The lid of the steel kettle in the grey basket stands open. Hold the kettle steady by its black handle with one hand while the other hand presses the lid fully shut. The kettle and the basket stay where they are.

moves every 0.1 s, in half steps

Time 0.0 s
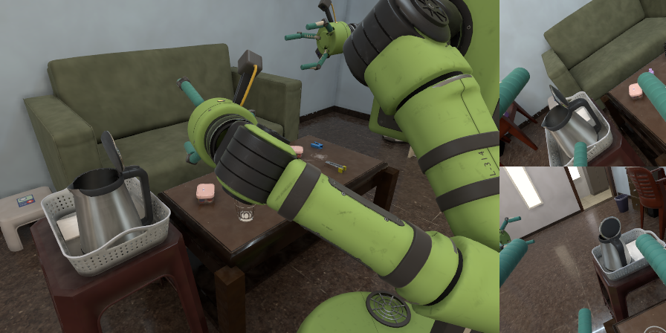C527 R530523464412507454454480586102e627568473 L480539371463507593593501537102e563559298

hold
R500502500 L500502500
R500506500e500508500 L500506500e500508500
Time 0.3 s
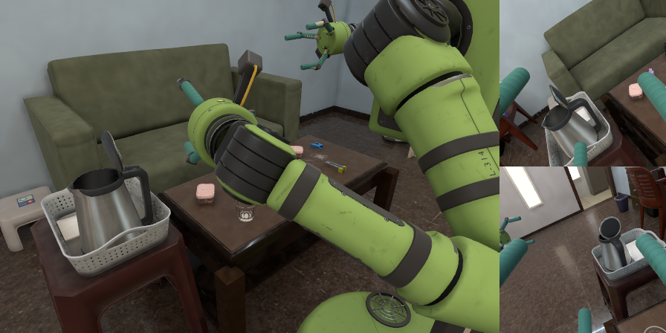C527 R530523464412507454454480586102e627568473 L480539371463507593593501537102e563559298

R500516500e500516500 L500516500e500516500
R500524500e500526500 L500524500e500526500
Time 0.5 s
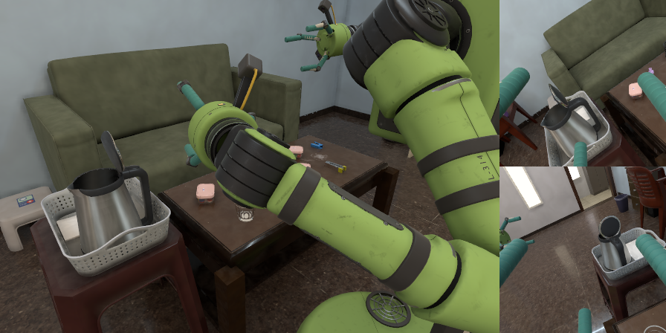C527 R530524464411507454454480586102e627569473 L480540371463507593593501537102e563560298

R500532500e500532500 L500532500e499532498
R500540500e500540500 L500540500e499540498
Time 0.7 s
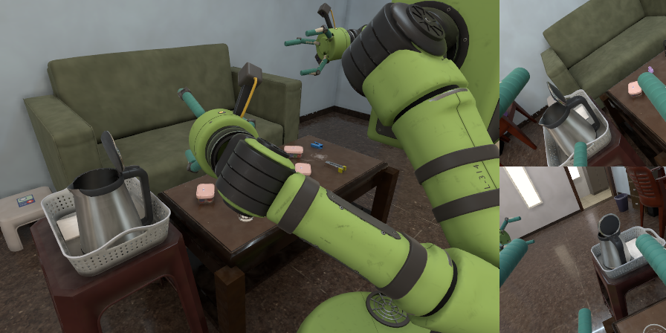C527 R530527464411507454454480586102e627572473 L480543371463507593593501537102e563563298

R500548500e500548500 L500548500e500548500
R500556500e501554497 L500556500e501554502
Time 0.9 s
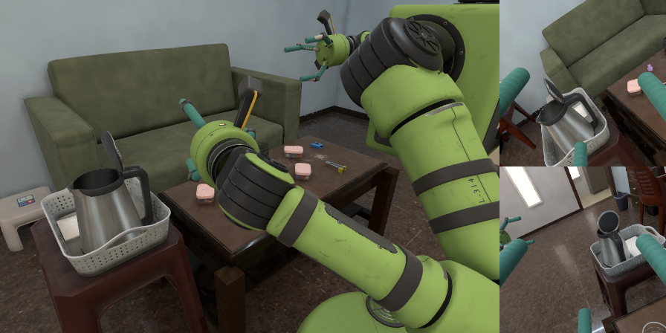C527 R530530464411507454454480586102e627576473 L480546371463507593593501537102e563567298

R500564500e505558494 L500564500e504558505
R500564500e503558495 L500562500e503556503
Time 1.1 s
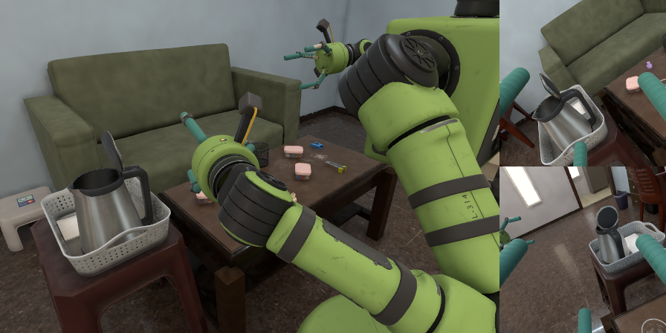C527 R530537464411507454454480586102e628581473 L480553371463507593593501537102e563572299

R500560500e503556497 L500560500e503556501
R500554500e500554500 L500554500e500554500
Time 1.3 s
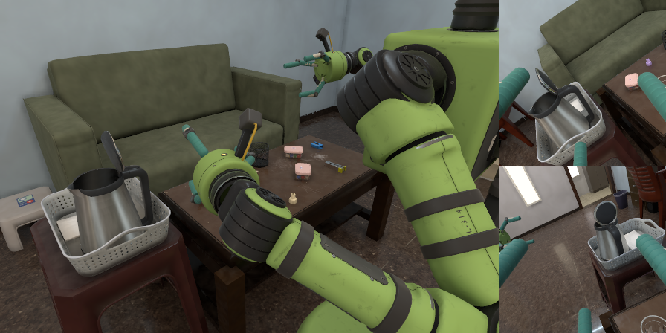C527 R530543464411507454454480586102e628586472 L480558371463507593593501537102e564576299

R500554500e500554500 L500556500e500554500
R500554500e500554500 L500554500e500554500
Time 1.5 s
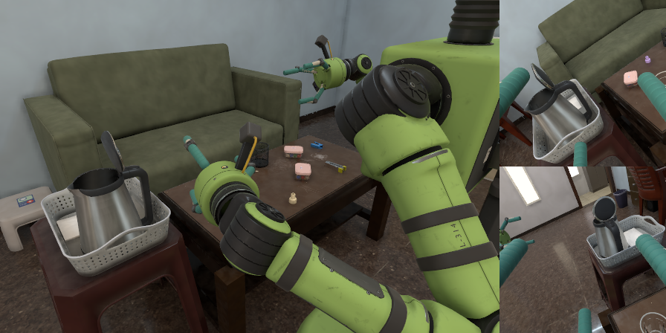C527 R530547464411507454454480586102e628590472 L480563371463507593593501537102e564581299

R500552500e499552503 L500552500e499552498
R500552500e499552503 L500552500e499552498
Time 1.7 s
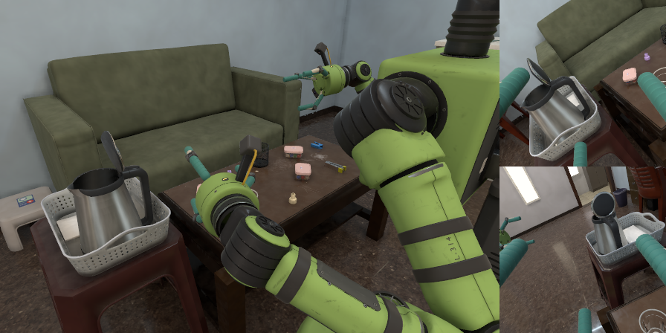C527 R530552464411507454454480586102e628595472 L480568371463507593593501537102e564586299

R500552500e500552500 L500554500e500552500
R500552500e500552500 L500552500e500552500
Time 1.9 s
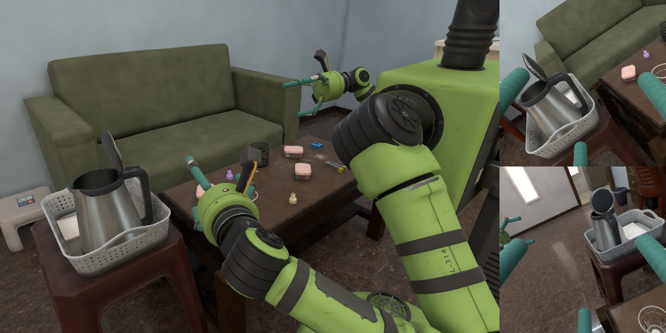C527 R530555464412507454454480586102e628600472 L480571371463507593593501537102e564590299

R500550500e500550500 L500550500e500552500
R500552500e500552500 L500552500e500552500
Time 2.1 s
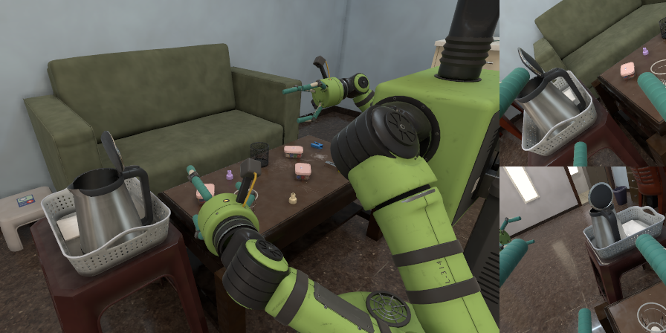C527 R530561464411507454454480586102e628604472 L480577371463507593593501537102e564595299

R500552500e500552500 L500552500e500552500
R500552500e500552500 L500552500e500552500
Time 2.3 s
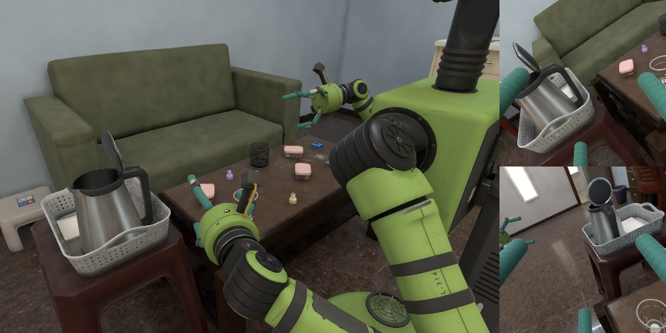C527 R530565464411507454454480586102e628609472 L480581371463507593593501537102e564599299

R500550500e498550501 L500550500e499550498
R500552500e500552500 L500552500e500552500
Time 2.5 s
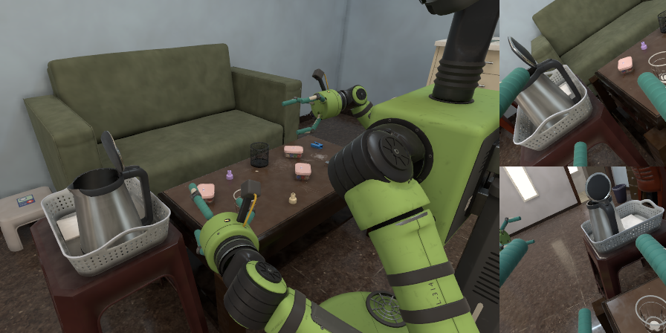C527 R530570464412507454454480586102e628613472 L480586371463507593593501537102e564604299

R500552500e500552500 L500552500e500552500
R500552500e500552500 L500552500e500552500
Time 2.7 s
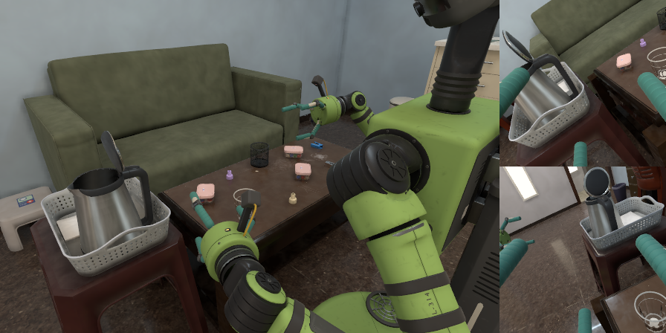C527 R530574464411507454454480586102e628618472 L480590371463507593593501537102e564608299

R500552500e500552500 L500552500e500552500
R500550500e501552502 L500552500e499550498
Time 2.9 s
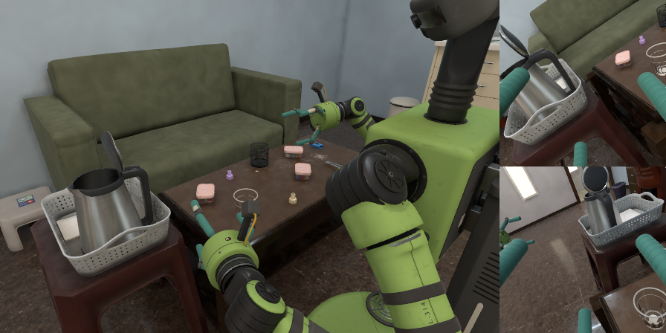C527 R530579464411507454454480586102e628622472 L480595371463507593593501537102e564613299

R500552500e500552500 L500552500e500552500
R500550500e501550502 L500550500e499550498
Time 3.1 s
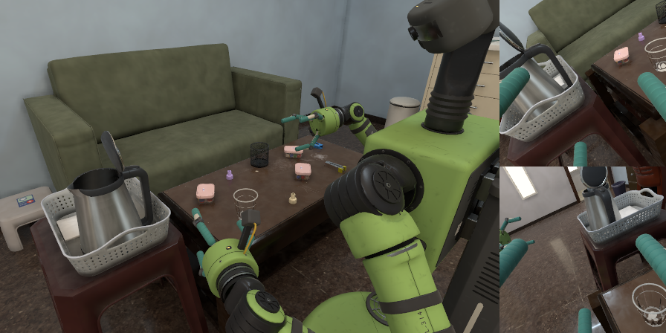C527 R530583464411507454454480586102e628627472 L480599371463507593593501537102e564617299

R500552500e500552500 L500550500e500552500
R500552500e500552500 L500552500e500552500
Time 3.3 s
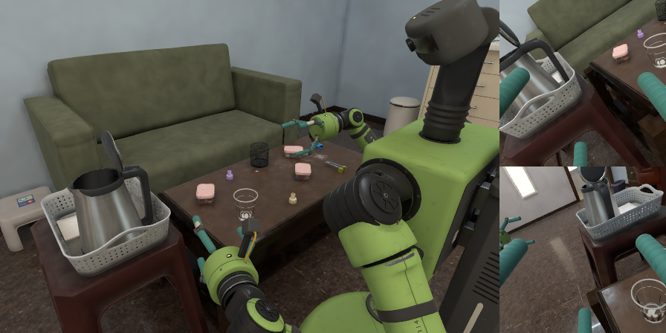C527 R530588464411507454454480586102e628631472 L480604371463507593593501537102e564622299

R500552500e500552500 L500552500e500552500
R500550500e500550500 L500550500e499550498
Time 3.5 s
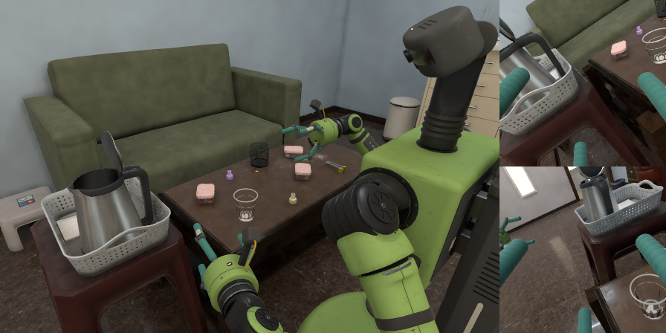C527 R530592464411507454454480586102e628636472 L480608371463507593593501537102e564626299

R500552500e500550500 L500552500e500550500
R500552500e500550500 L500552500e500550500
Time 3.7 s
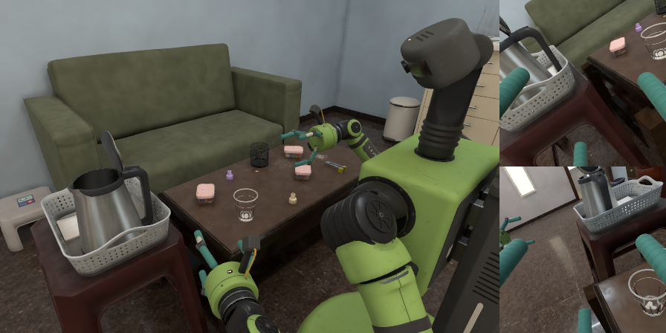C527 R530597464411507454454480586102e628640472 L480613371463507593593501537102e564631299

R500552500e500550500 L500552500e500552500
R500550500e500550500 L500550500e500552500
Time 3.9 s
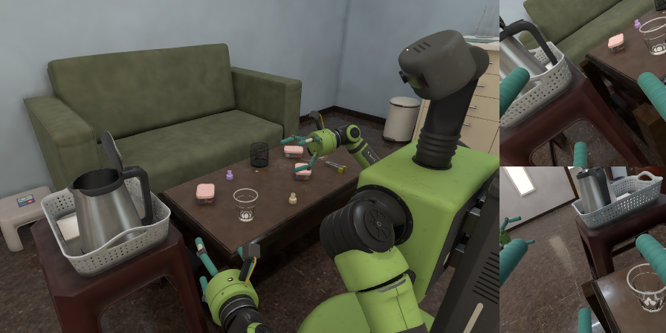C527 R530601464411507454454480586102e628644472 L480617371463507593593501537102e564635299

R500548500e499550503 L500548500e499550498
R500548500e499550503 L500548500e499550498
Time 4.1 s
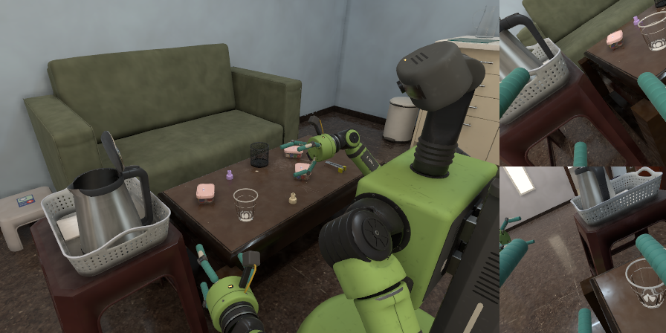C527 R530605464411507454454480586102e628649472 L480621371463507593593501537102e564640299

R500548500e497550503 L500548500e497550497
R500544500e495548506 L500542500e496548495
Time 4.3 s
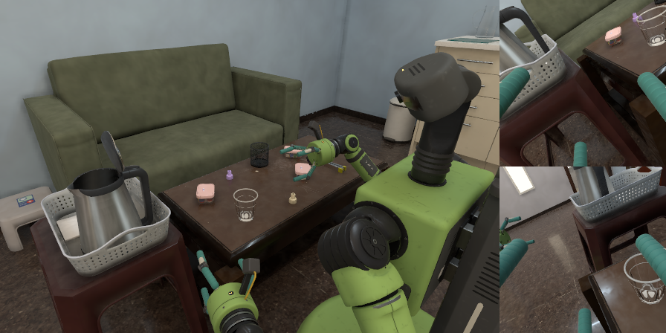C527 R530610464412507454454480586102e628653473 L480626371463507593593501537102e564644299

R500534500e495540506 L500534500e496542495
R500524500e497530503 L500524500e497530497
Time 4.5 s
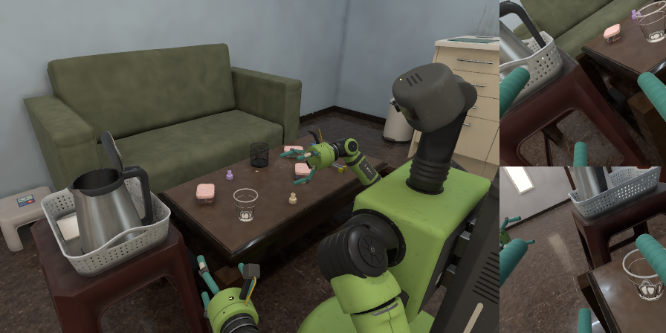C527 R530613464412507454454480586102e627657473 L480628371463507593593501537102e563648298

R500516500e498516501 L500516500e499518498
hold
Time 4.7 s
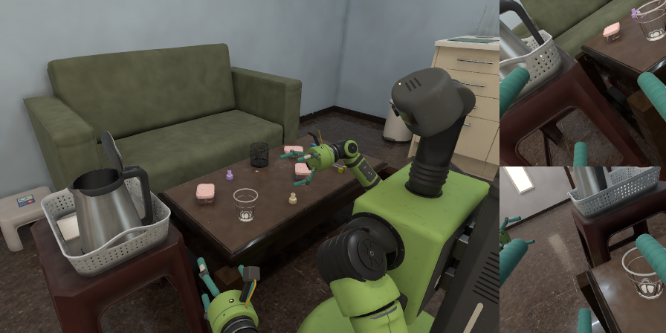C527 R530614464411507454454480586102e627659473 L480630371463507593593501537102e563650298

hold
hold
R490500495500502500496 L488494502496500501484e481508500
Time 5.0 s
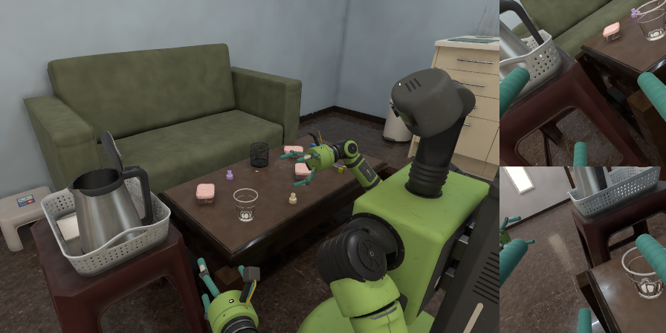C527 R530614464412507454454480586102e627659473 L480630371463507593593501537102e563650298

R476496489 L472482504492498502470e455510495
R452490479498504501500 L446460508485496505500e413488470
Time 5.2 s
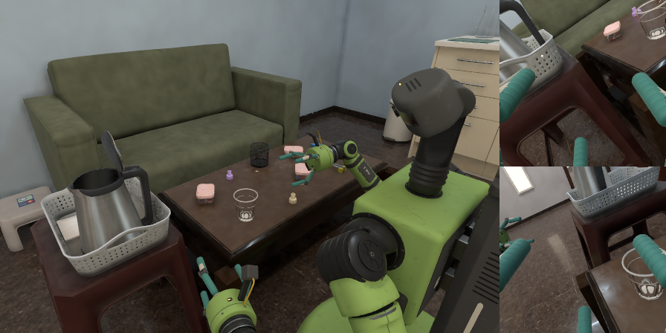C527 R528614463411507455454480587098e626659473 L478629371463508593593502537085e560651298

R431484473496506501500 L424442513479494507473
R417480467496510501500 L412424519473494508500e350432442
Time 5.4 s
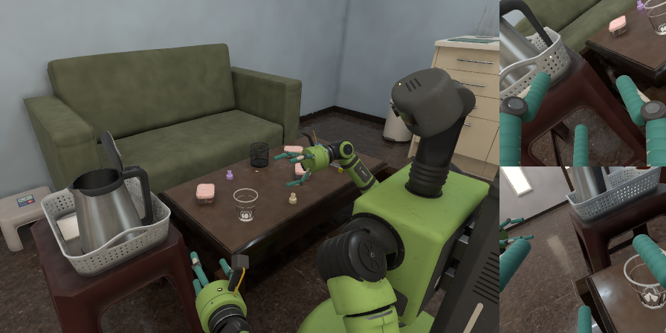C527 R523613461411506456455481587098e621659474 L472624372462513591592506538061e551648294

R409478463496510501500 L407416525469492509483e336422457
R407478464496512501500 L409408530468490510500e329422482
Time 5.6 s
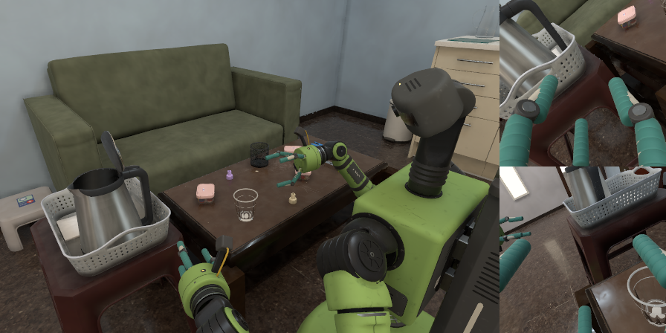C527 R515611458409506458458481589098e614658473 L464617374460520589592511539047e537642289

R407478462496510501496 L413404535468490510483e331414502
R407478464496512501500 L418402540466490511500
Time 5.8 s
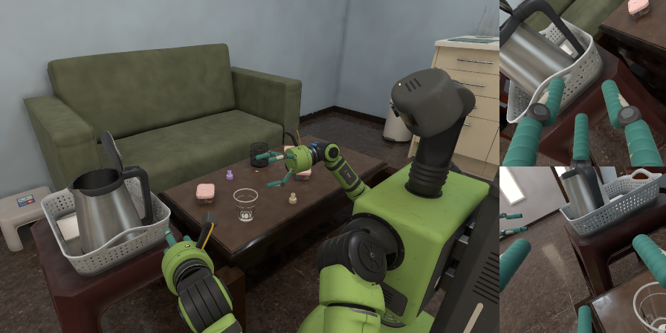C527 R507609455408505461461483590095e607657472 L456609377457528586590518540034e522635289

R412478465496510501500 L428404543468490510483
R433486475496508501500 L450428534476490510500e398418529
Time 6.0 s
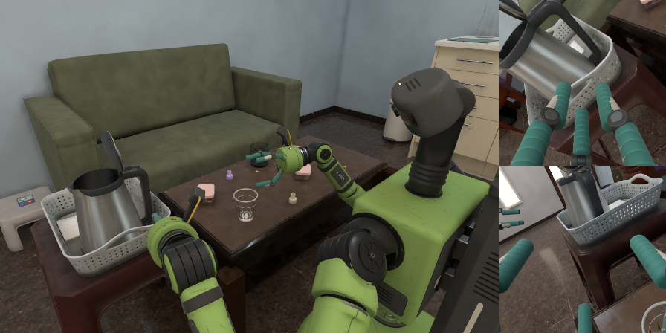C527 R499607451407504464463483592094e599656470 L450600381454535581588525540020e508625291

R460492485 L472456523485494507500
R479496494 L486478510493496504500
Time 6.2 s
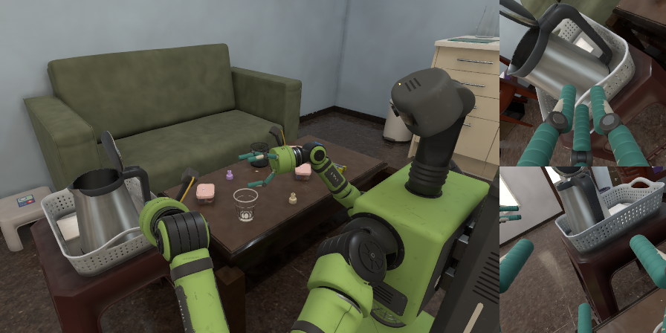C527 R495606450406504465465484592094e595655469 L446595383451539578587529540017e501619293

R487496493500502500500 L492486507494498502500
R488498495 L492486507494498502500
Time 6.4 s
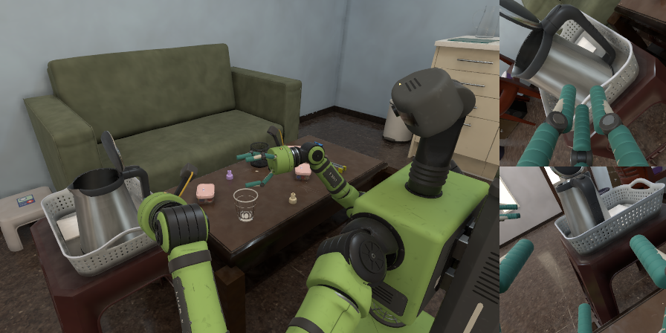C527 R493605449406503465465484592094e594655468 L446594384450540577586530540017e500618294

R488498495500502500500 L492488509
R486498496 L492486509496498501500
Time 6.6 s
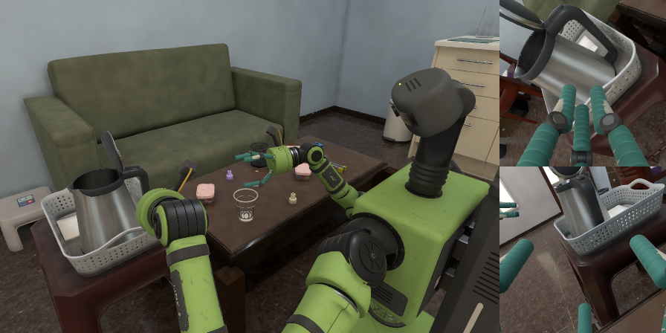C527 R492605449406504466466484593094e593655468 L445593385450541576586531540017e498616295

R486498496498502501500 L494488508496498501500
R488498495 L494486508494498502500
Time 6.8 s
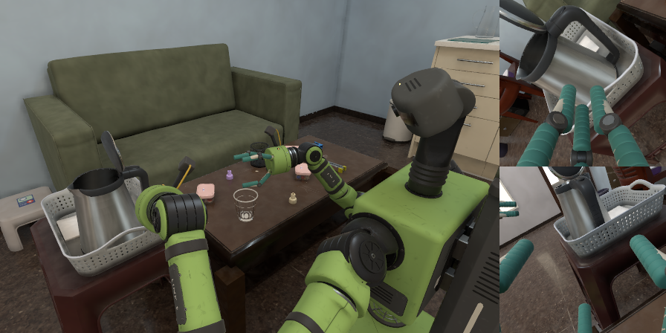C527 R491605448406503466466484593094e592655468 L444592386449541576586532540017e497615296

R488498495 L492486509494500502500
R488498495500502500500 L492486507494500502500e478490517
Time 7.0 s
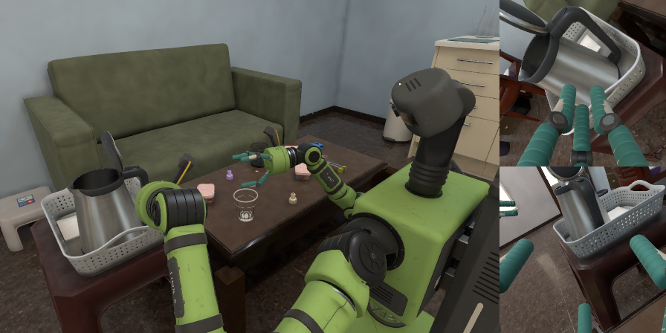C527 R490605448406503467467485593094e591654467 L444590386449542575586533540017e495613297

R488498495 L491490505e477502522
R488498495500502500500 L492490507496498501500e468518533
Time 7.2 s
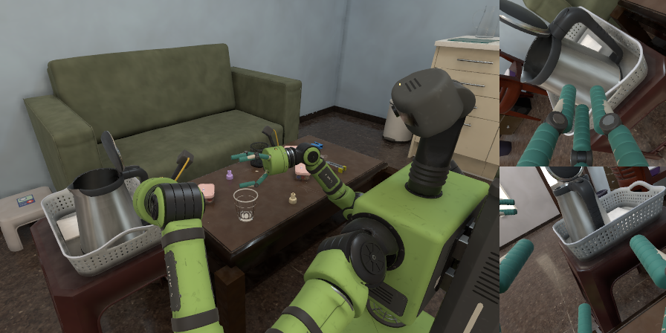C527 R489605447406503467467485593094e590654467 L443589387449543574585534539017e493613298

R487498493 L492488509496498501500e464518540
R486498494 L493484511494498502489e458516548
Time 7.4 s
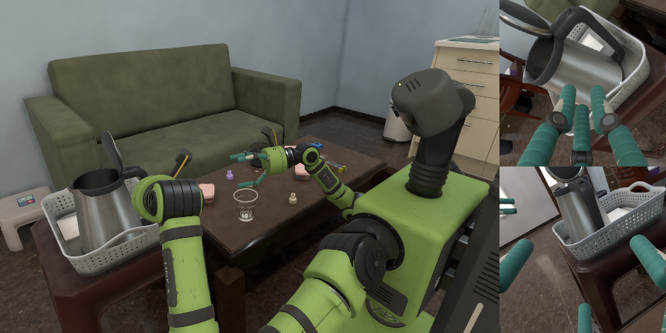C527 R488604447405503468467485593094e590654466 L442589387448544573585534540017e490615302

R484496495500502500500 L493482513492498502500e459508550
R484496495 L492480513492498502500e459506550
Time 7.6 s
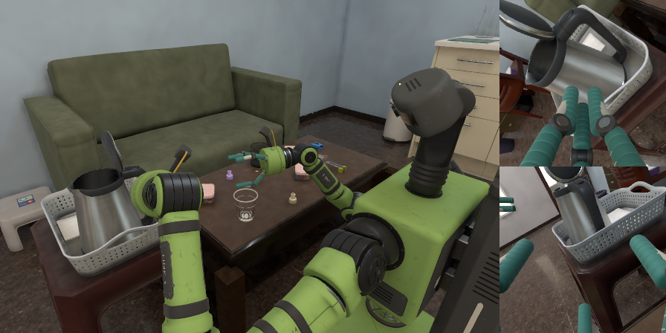C527 R487604446405503468468485593094e588654466 L442587388448545572585536539003e487616306

R483496493498502501500 L492478515493498504500e463498549
R483498493498502501500 L492478515493498504500e469492541
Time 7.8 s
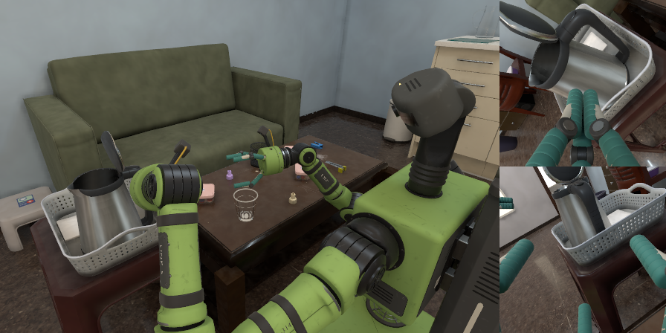C527 R485604446405503468468485594094e587653465 L441585390447547571584537539002e483616310

R481496493 L494478514493498504500e475484533
R481496493500502500500 L494478514492498502500e477482528
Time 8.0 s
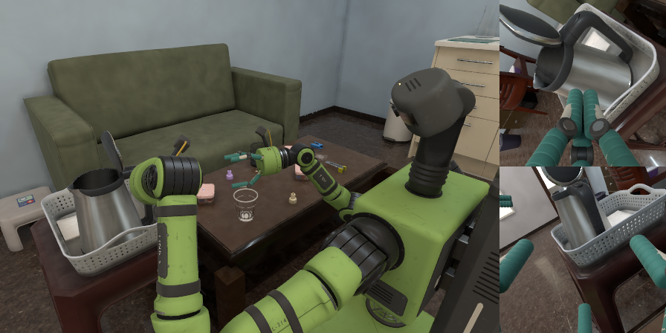C527 R484603445405503469469485594094e586653464 L440583391446547569583539539002e481614313

R481496493500502500500 L494480514492498502500e480478525
R481498493 L492478515492498502500e481476527
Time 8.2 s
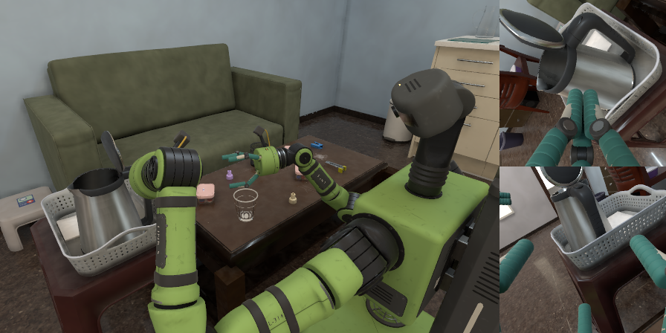C527 R482603445405503469469485594094e584652464 L440582392445549568583540538002e479612315

R483496493498502501500 L492478515e484472524
R483496493498502501500 L492478515494498502495e484474524
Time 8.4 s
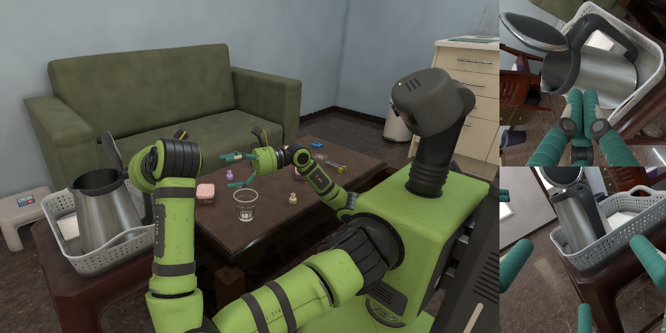C527 R480603444405503470470486594094e583652463 L439580393444550566583542538002e478610318

R479496492498504501500 L491476518492498502500e483468526
R472496490 L490470522489498504500
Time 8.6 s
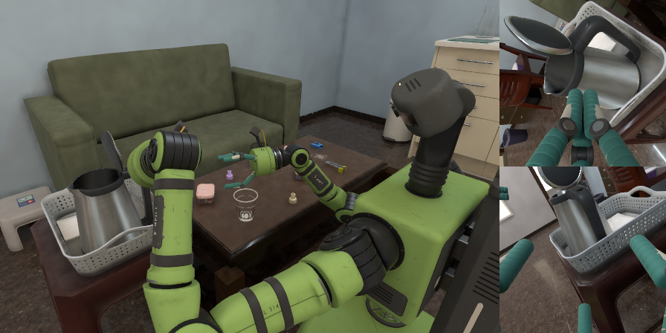C527 R479603444404502471471486595094e582652462 L438578395444551565582543538002e476607320

R467494487500504500500 L491466526487498504500
R465496488498504501500 L491464530487496506500
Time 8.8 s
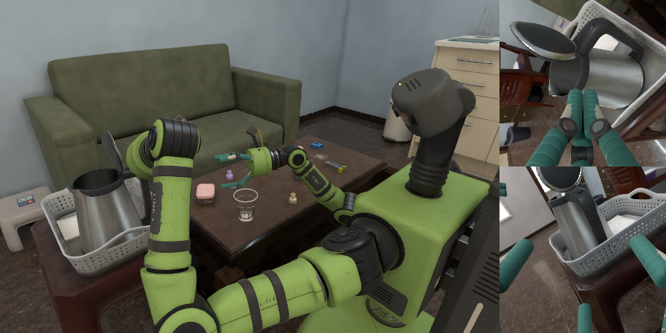C527 R476602442404502472472486595094e580651461 L437575397443553563582545536002e474605325

R467494487498504501500 L491464530487496506500
R460494485498504501500 L490456536485496507500
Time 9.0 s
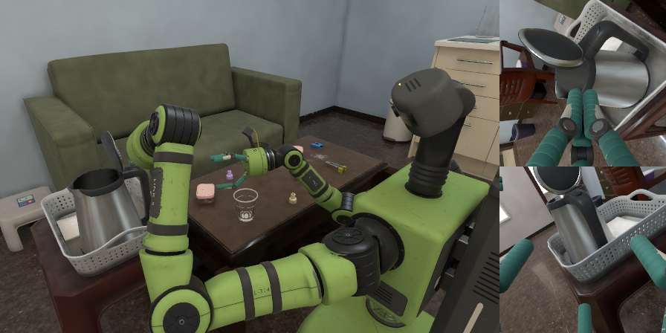C527 R473602441404502473473487595094e578650459 L437572399441555560580548535002e471602332

R441492479498506501500e462476478 L490440555477494507500
R422492472496508501500e455460483 L490424576469492509500
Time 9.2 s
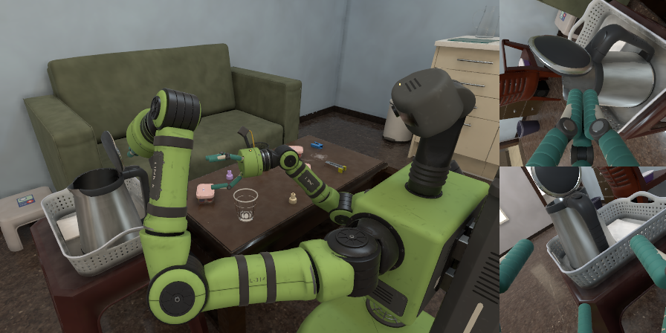C527 R469601440403501474474487596094e575648457 L435568403440557556579551533002e470598340

R409496470496510501500e453448490 L494418594464490511500
R411496471496510501500e455444495 L496426595464490513500e520394619
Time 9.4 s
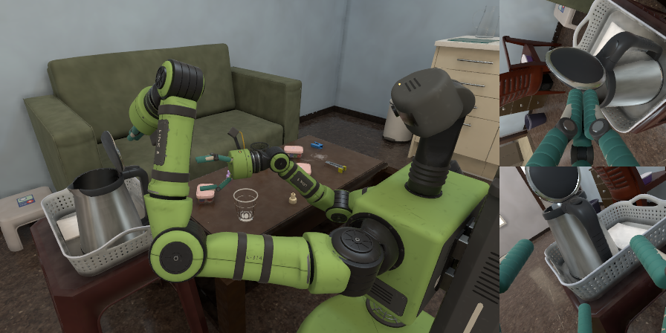C527 R461600437403501476476488597094e570644456 L435561411437561548577556530002e469589353

R421502476498508501500e460448493 L494450590469490514500e528416596
R438506482498508501500e469458493 L490476574476492512500
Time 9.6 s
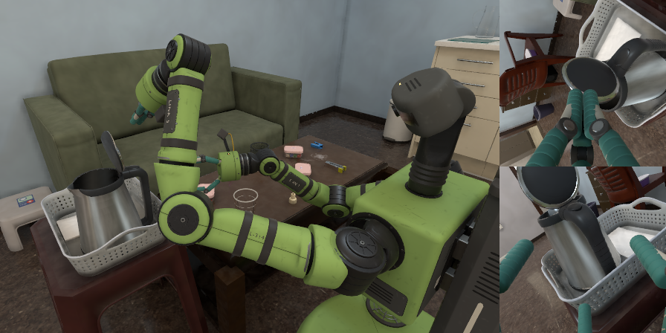C527 R453600435402500479479489597094e567639456 L435555419434564539574562526002e472580362

R455508489498506501500e480470496 L484498551483496507500
R471508494e489482497 L486510528491498505500
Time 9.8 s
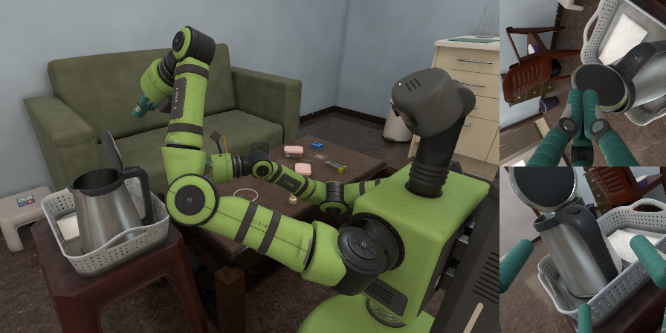C527 R449601433402500481481490598094e564636455 L433555424431564534572565523002e474577367

Re496492499 L488510510
L495506504498500501500
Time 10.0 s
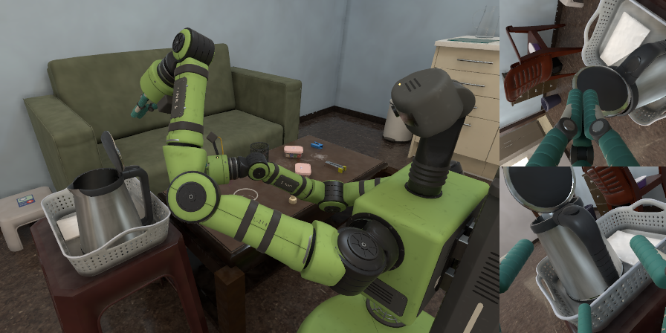C527 R447602433402500481482490598094e564635455 L432556426430564533571567522002e474577368

hold
hold
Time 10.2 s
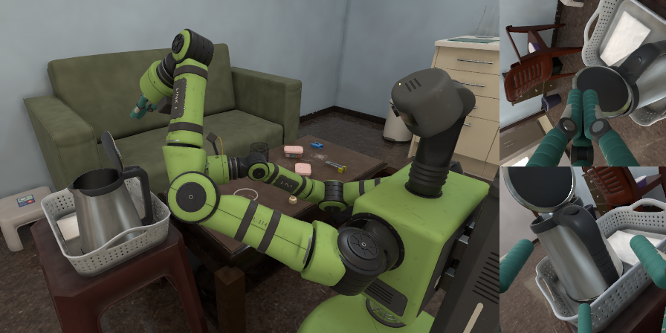C527 R447602433402500481482490598094e564635455 L432556426430564532571566522002e474577368

hold
R487504500501500497500 L498504501
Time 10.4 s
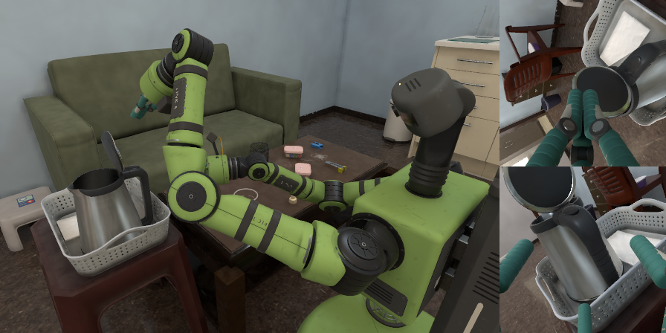C527 R447602433402500481482490598094e564635455 L432556426431564532572566522002e474577368

R474508496503500495500e486470502 L496508501
R453512491505500490500e475438506 L490516501
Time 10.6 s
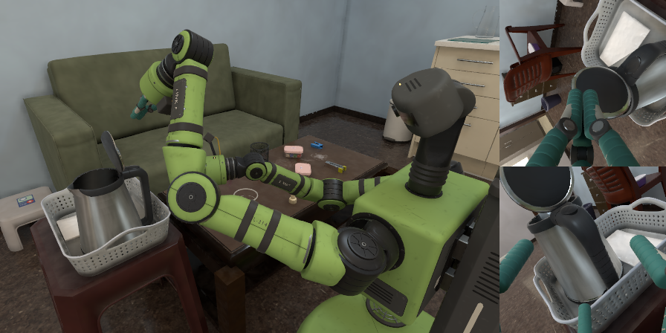C527 R444602433402502481481489598094e563633455 L432556426431564532572566522002e474578368

R442514489506500486500e467416502 L484524503
R438514488505500484500e464404492 L480528504
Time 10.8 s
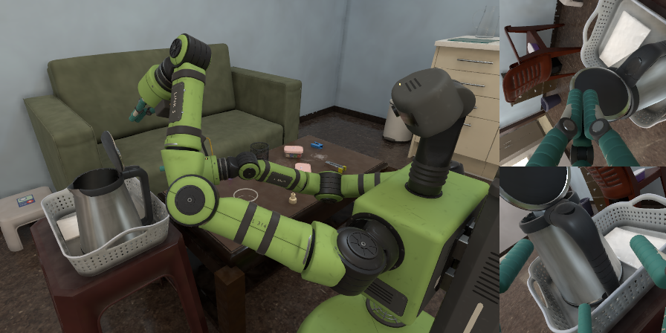C527 R439604432402506481481488597094e560626456 L430559426431564532572566522002e473579368

R440514489506500486500e464404480 L481530506
R450512493505500488500e468418470 L481530506
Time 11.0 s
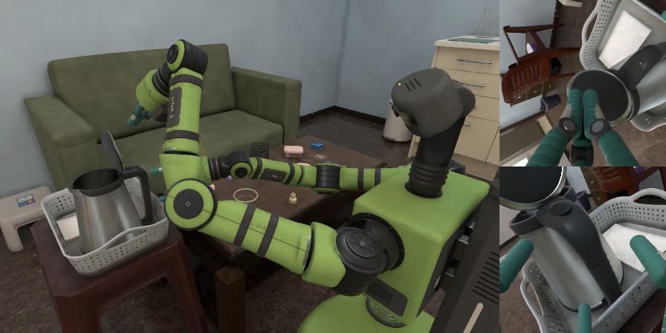C527 R435605431402510481480488597094e557618454 L429561426431564532572566522002e473581367

R458508492505500490493e475418468 L481530506
R471506488502498493500e480418477 L481532506
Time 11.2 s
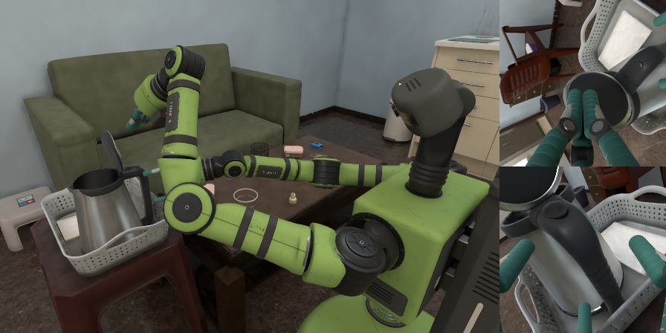C527 R430606430403514481479487597087e555611451 L427564427431564532572566522002e472582367

R480502496503500495463e490420486 L481530506e495514497
R492500507501502497500e496444495 L485526507e495518497
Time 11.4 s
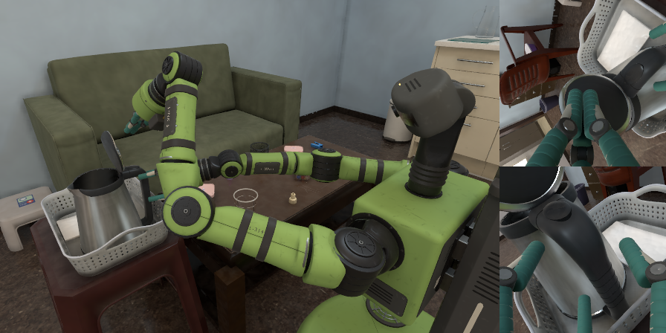C527 R429606429403515481479487597066e553604450 L425566428431564532572566522002e472584366

R497498509501502497460 L487520506e496514495
R499500504499502498472 L491514505
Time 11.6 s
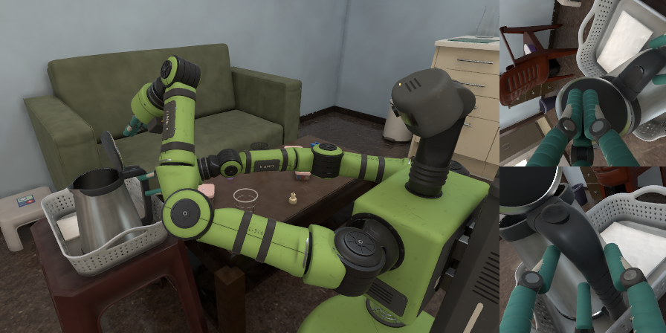C527 R429606430403515482480487597048e553600449 L424568428431564532572566522002e471586366

L494510502
hold
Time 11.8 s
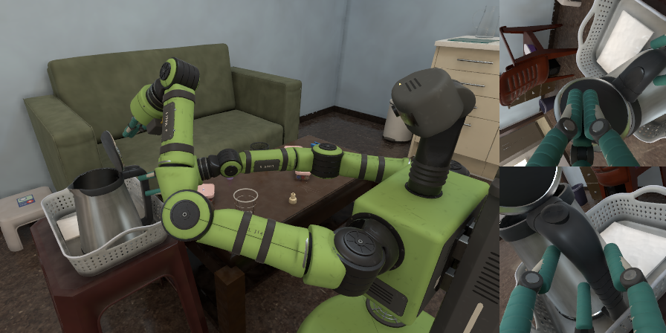C527 R429606430403515482480487597047e553600449 L424569428431564532572566522002e471586366

hold
hold
L492502496
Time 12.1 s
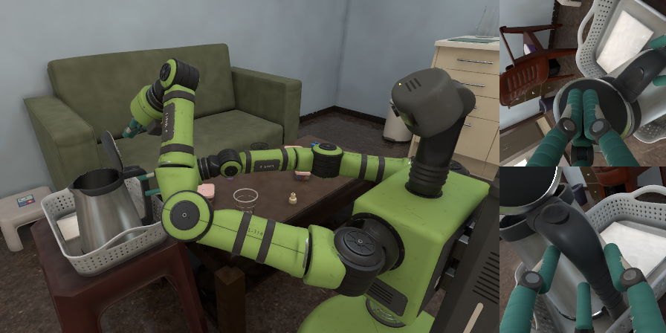C527 R429606430403515482480487597047e553600449 L424569428431564532572566522002e471586366

L485502492
L471504480
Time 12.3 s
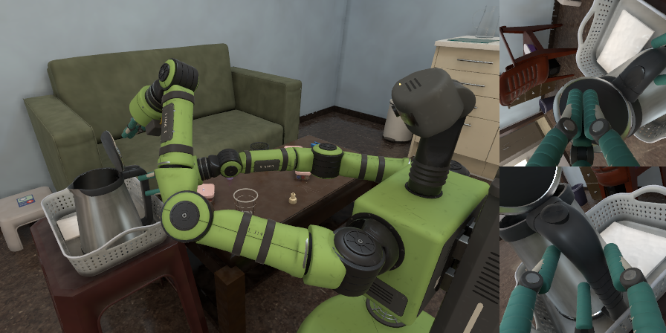C527 R429606430403515482480487597047e553600449 L423569428431564532572566522002e471586365

L462504472
L455506462
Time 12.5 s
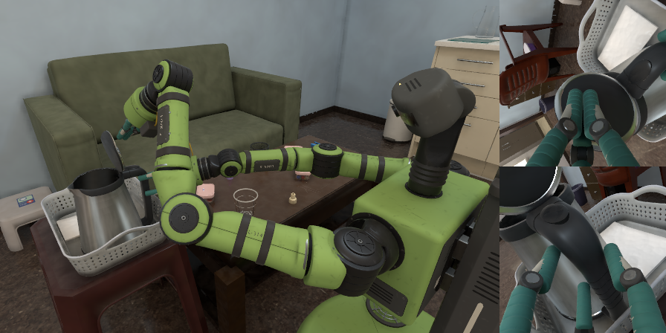C527 R429606430403515482480487597047e553600449 L420570426431564532572566522002e471587364

L452506458
L452512458
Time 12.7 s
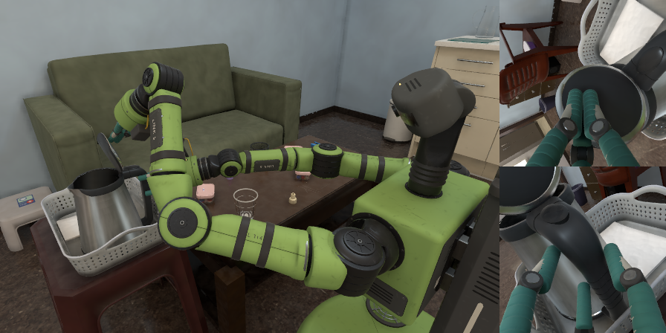C527 R429606430403515482480487597047e553600449 L416570422431564532572566522002e470587362

L454518460
L457528461
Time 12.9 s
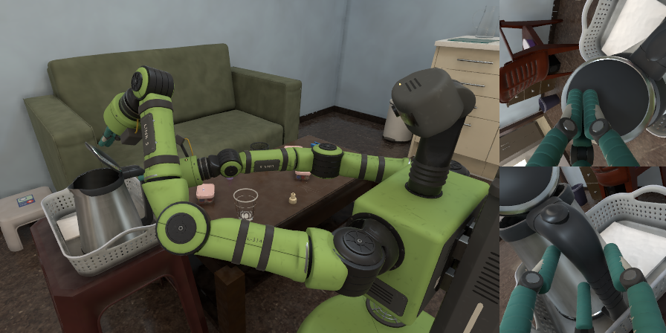C527 R429606430403515482480487597047e553600449 L412571418431564533572566522002e470588359

L460536464
L463542469
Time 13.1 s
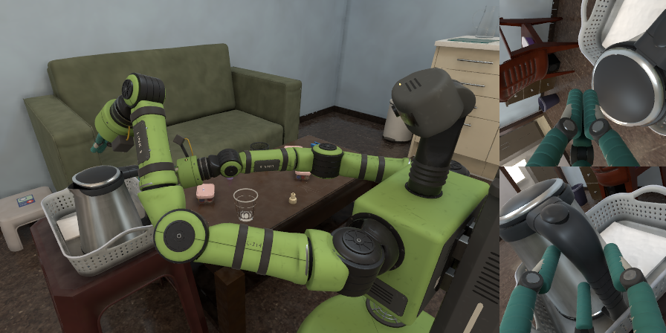C527 R429606430403515482480487597047e553600449 L408574415431564532572566522002e469591356

L470544476
L477542480
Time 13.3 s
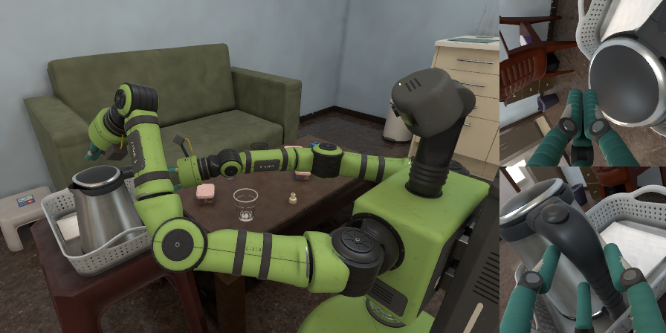C527 R429606430403515482480487597047e553600449 L405578413431564532572566522002e469593354

L483540484
L489534491e500514473
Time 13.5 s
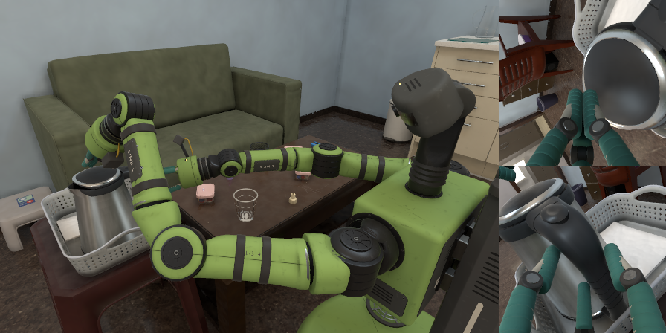C527 R429606430403515482480487597047e553600449 L404581411431564532572566522002e469595351

L492528494e501512477
L497520497
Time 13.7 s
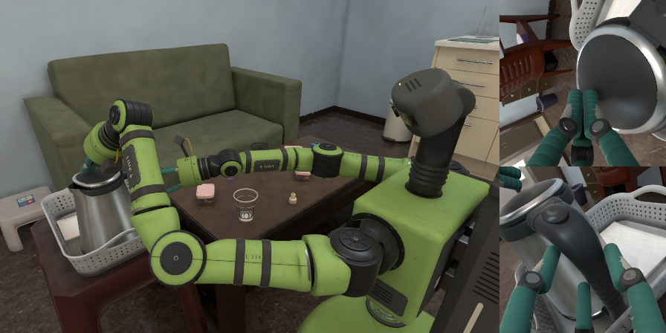C527 R429606430403515482480487597047e553600449 L403584411430564532571566522002e469596349

L497512499
L498512501
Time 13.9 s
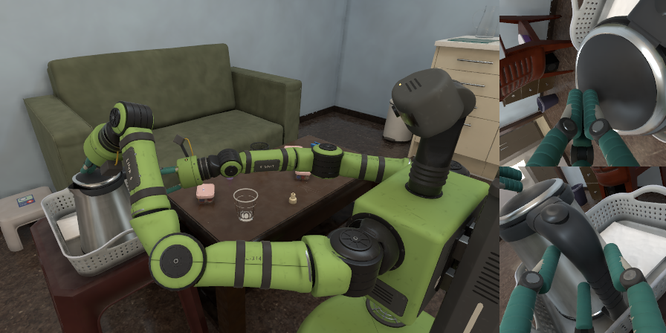C527 R429606430403515482480487597047e553601449 L402584410430563533571567522002e469597348

hold
hold
R499500503502500499513 L498506501
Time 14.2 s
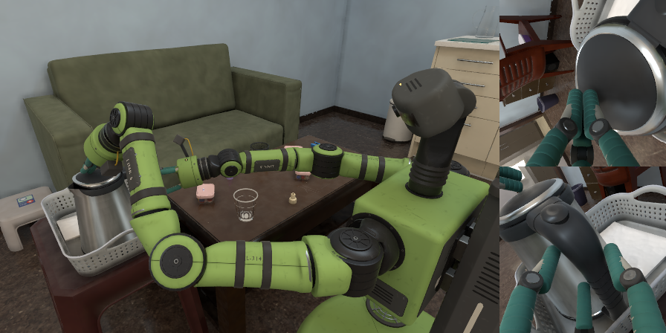C527 R429606430403515482480487597047e553601449 L402584410430563533571567522002e469597348

R499500503502500499540 L499498498
R499500503500500500540 L503482497
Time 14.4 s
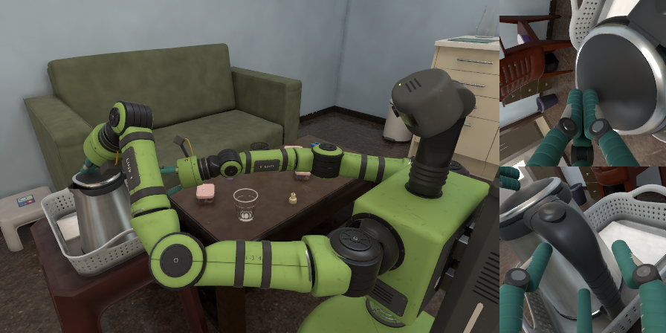C527 R429606431403516482480487597075e553601449 L402584410430564533571567522002e469597349

R502496499500500500529 L507464496
R508498498 L517444493
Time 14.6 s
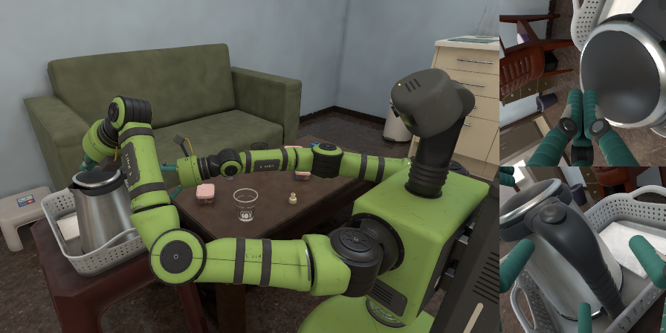C527 R429606430403516482480487597092e553601450 L403581410431564533572566522002e469595350

R515498500 L522436491500500500518
R528496504 L527432487
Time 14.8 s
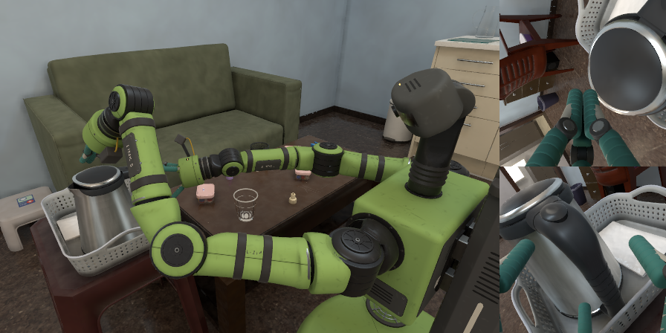C527 R430606431403516482480487597092e554600451 L405575409431564533572566522007e469592351

R544492507 L531434486500500500538
R562484512 L535436485
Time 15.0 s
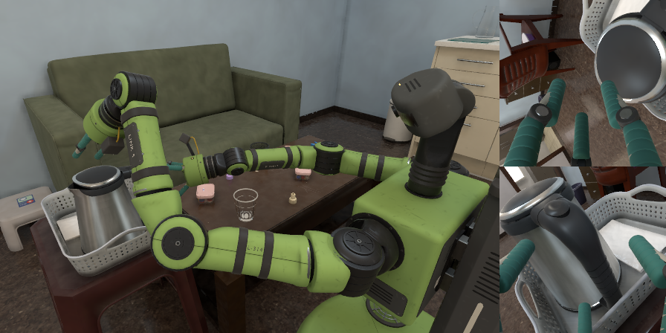C527 R433605431403516482480487597092e556602456 L407571408431564533572566522039e469589353

R578478514 L537438484500500500521
R586472515e555518583 L537440484
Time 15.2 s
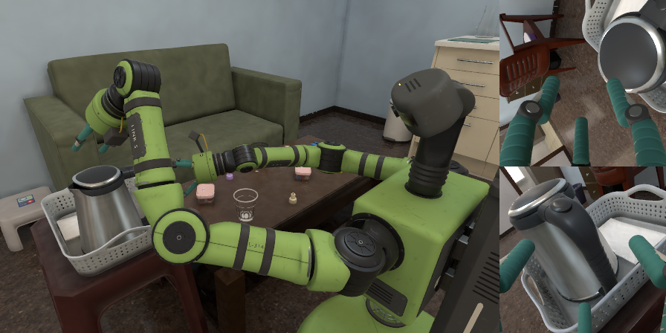C527 R441603432403516482480487597092e560604464 L411564406431564533572566522059e470586353

R588470515e557508576 L536442482500498500529
R580470515e554498565 L533450484
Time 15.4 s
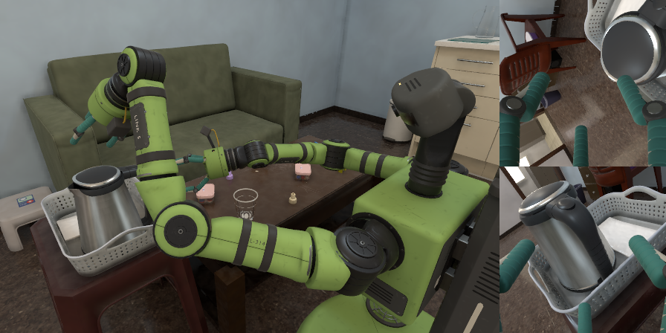C527 R448600434403515483480487597092e565605471 L414559405431564533572566522079e471583354

R571472512e545498551 L527460487500500500519
R551478509e534496536 L519472492
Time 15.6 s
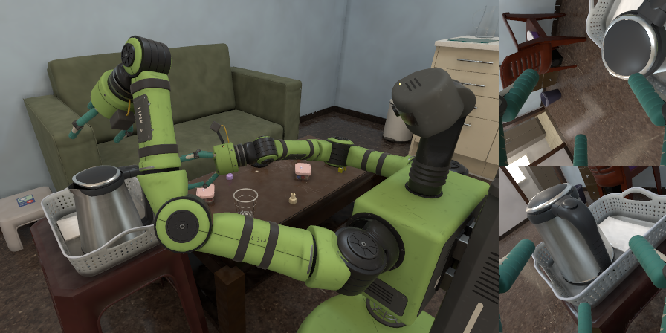C527 R455598435403515482480487597092e570605476 L417556404431564533572566522090e471581354

R535486504e522494523 L511482495
R517492501 L505490496
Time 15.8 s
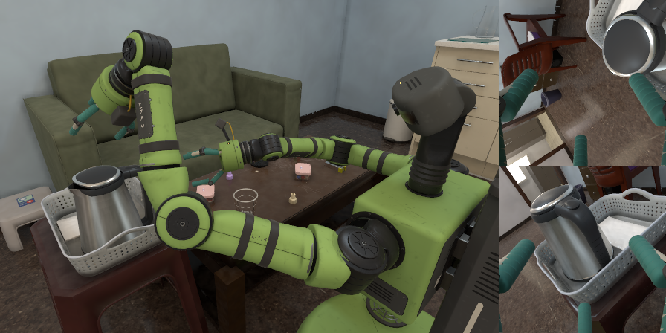C527 R457596436403515482480487597092e572605478 L418554403431564533572566522090e472579355

hold
hold
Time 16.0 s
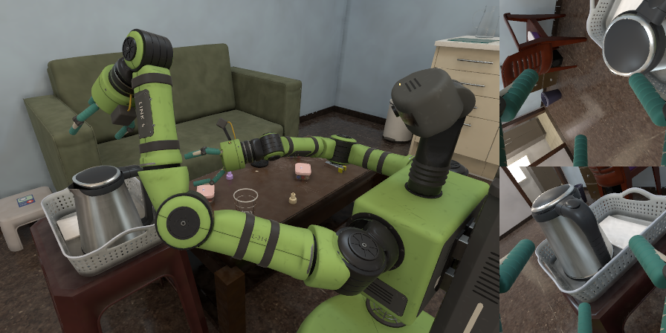C527 R458596436403516482480487597092e573605479 L418554403431564533572566522090e472579355

hold
hold
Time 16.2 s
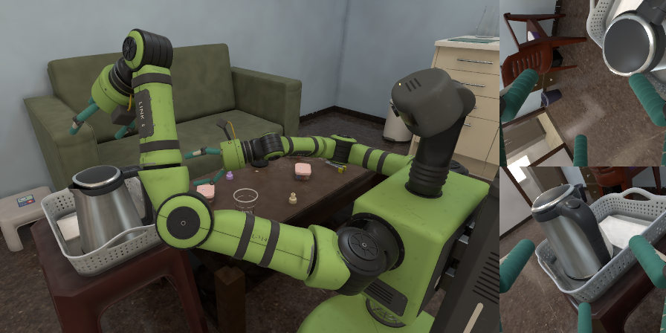C527 R458596436403516482480487597092e573605479 L418554403431564533572566522090e472579355

hold
hold
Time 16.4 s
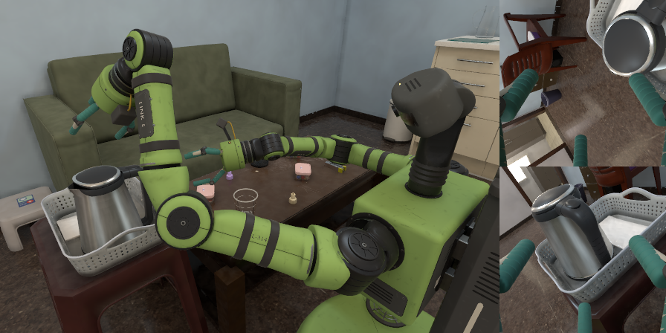C527 R458596436403516482480487597092e573605479 L418554403431564533572566522090e472579355

hold
hold
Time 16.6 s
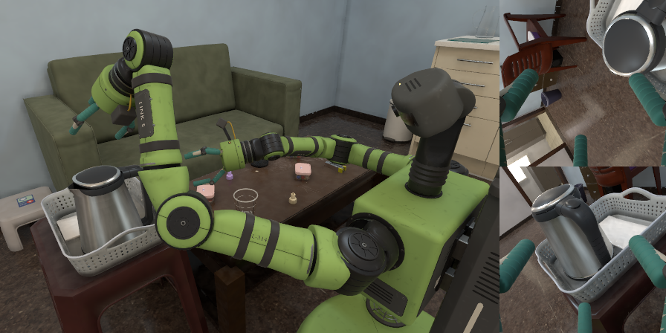C527 R458596436403516482480487597092e573605479 L418554403431564533572566522090e472579355

hold
hold
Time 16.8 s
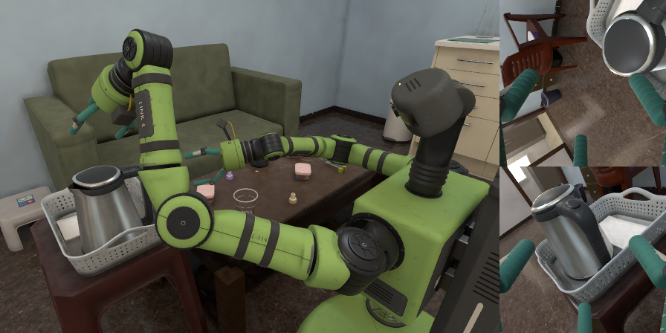C527 R458596436403516482480487597092e573605479 L418554403431564533572566522090e472579355

done
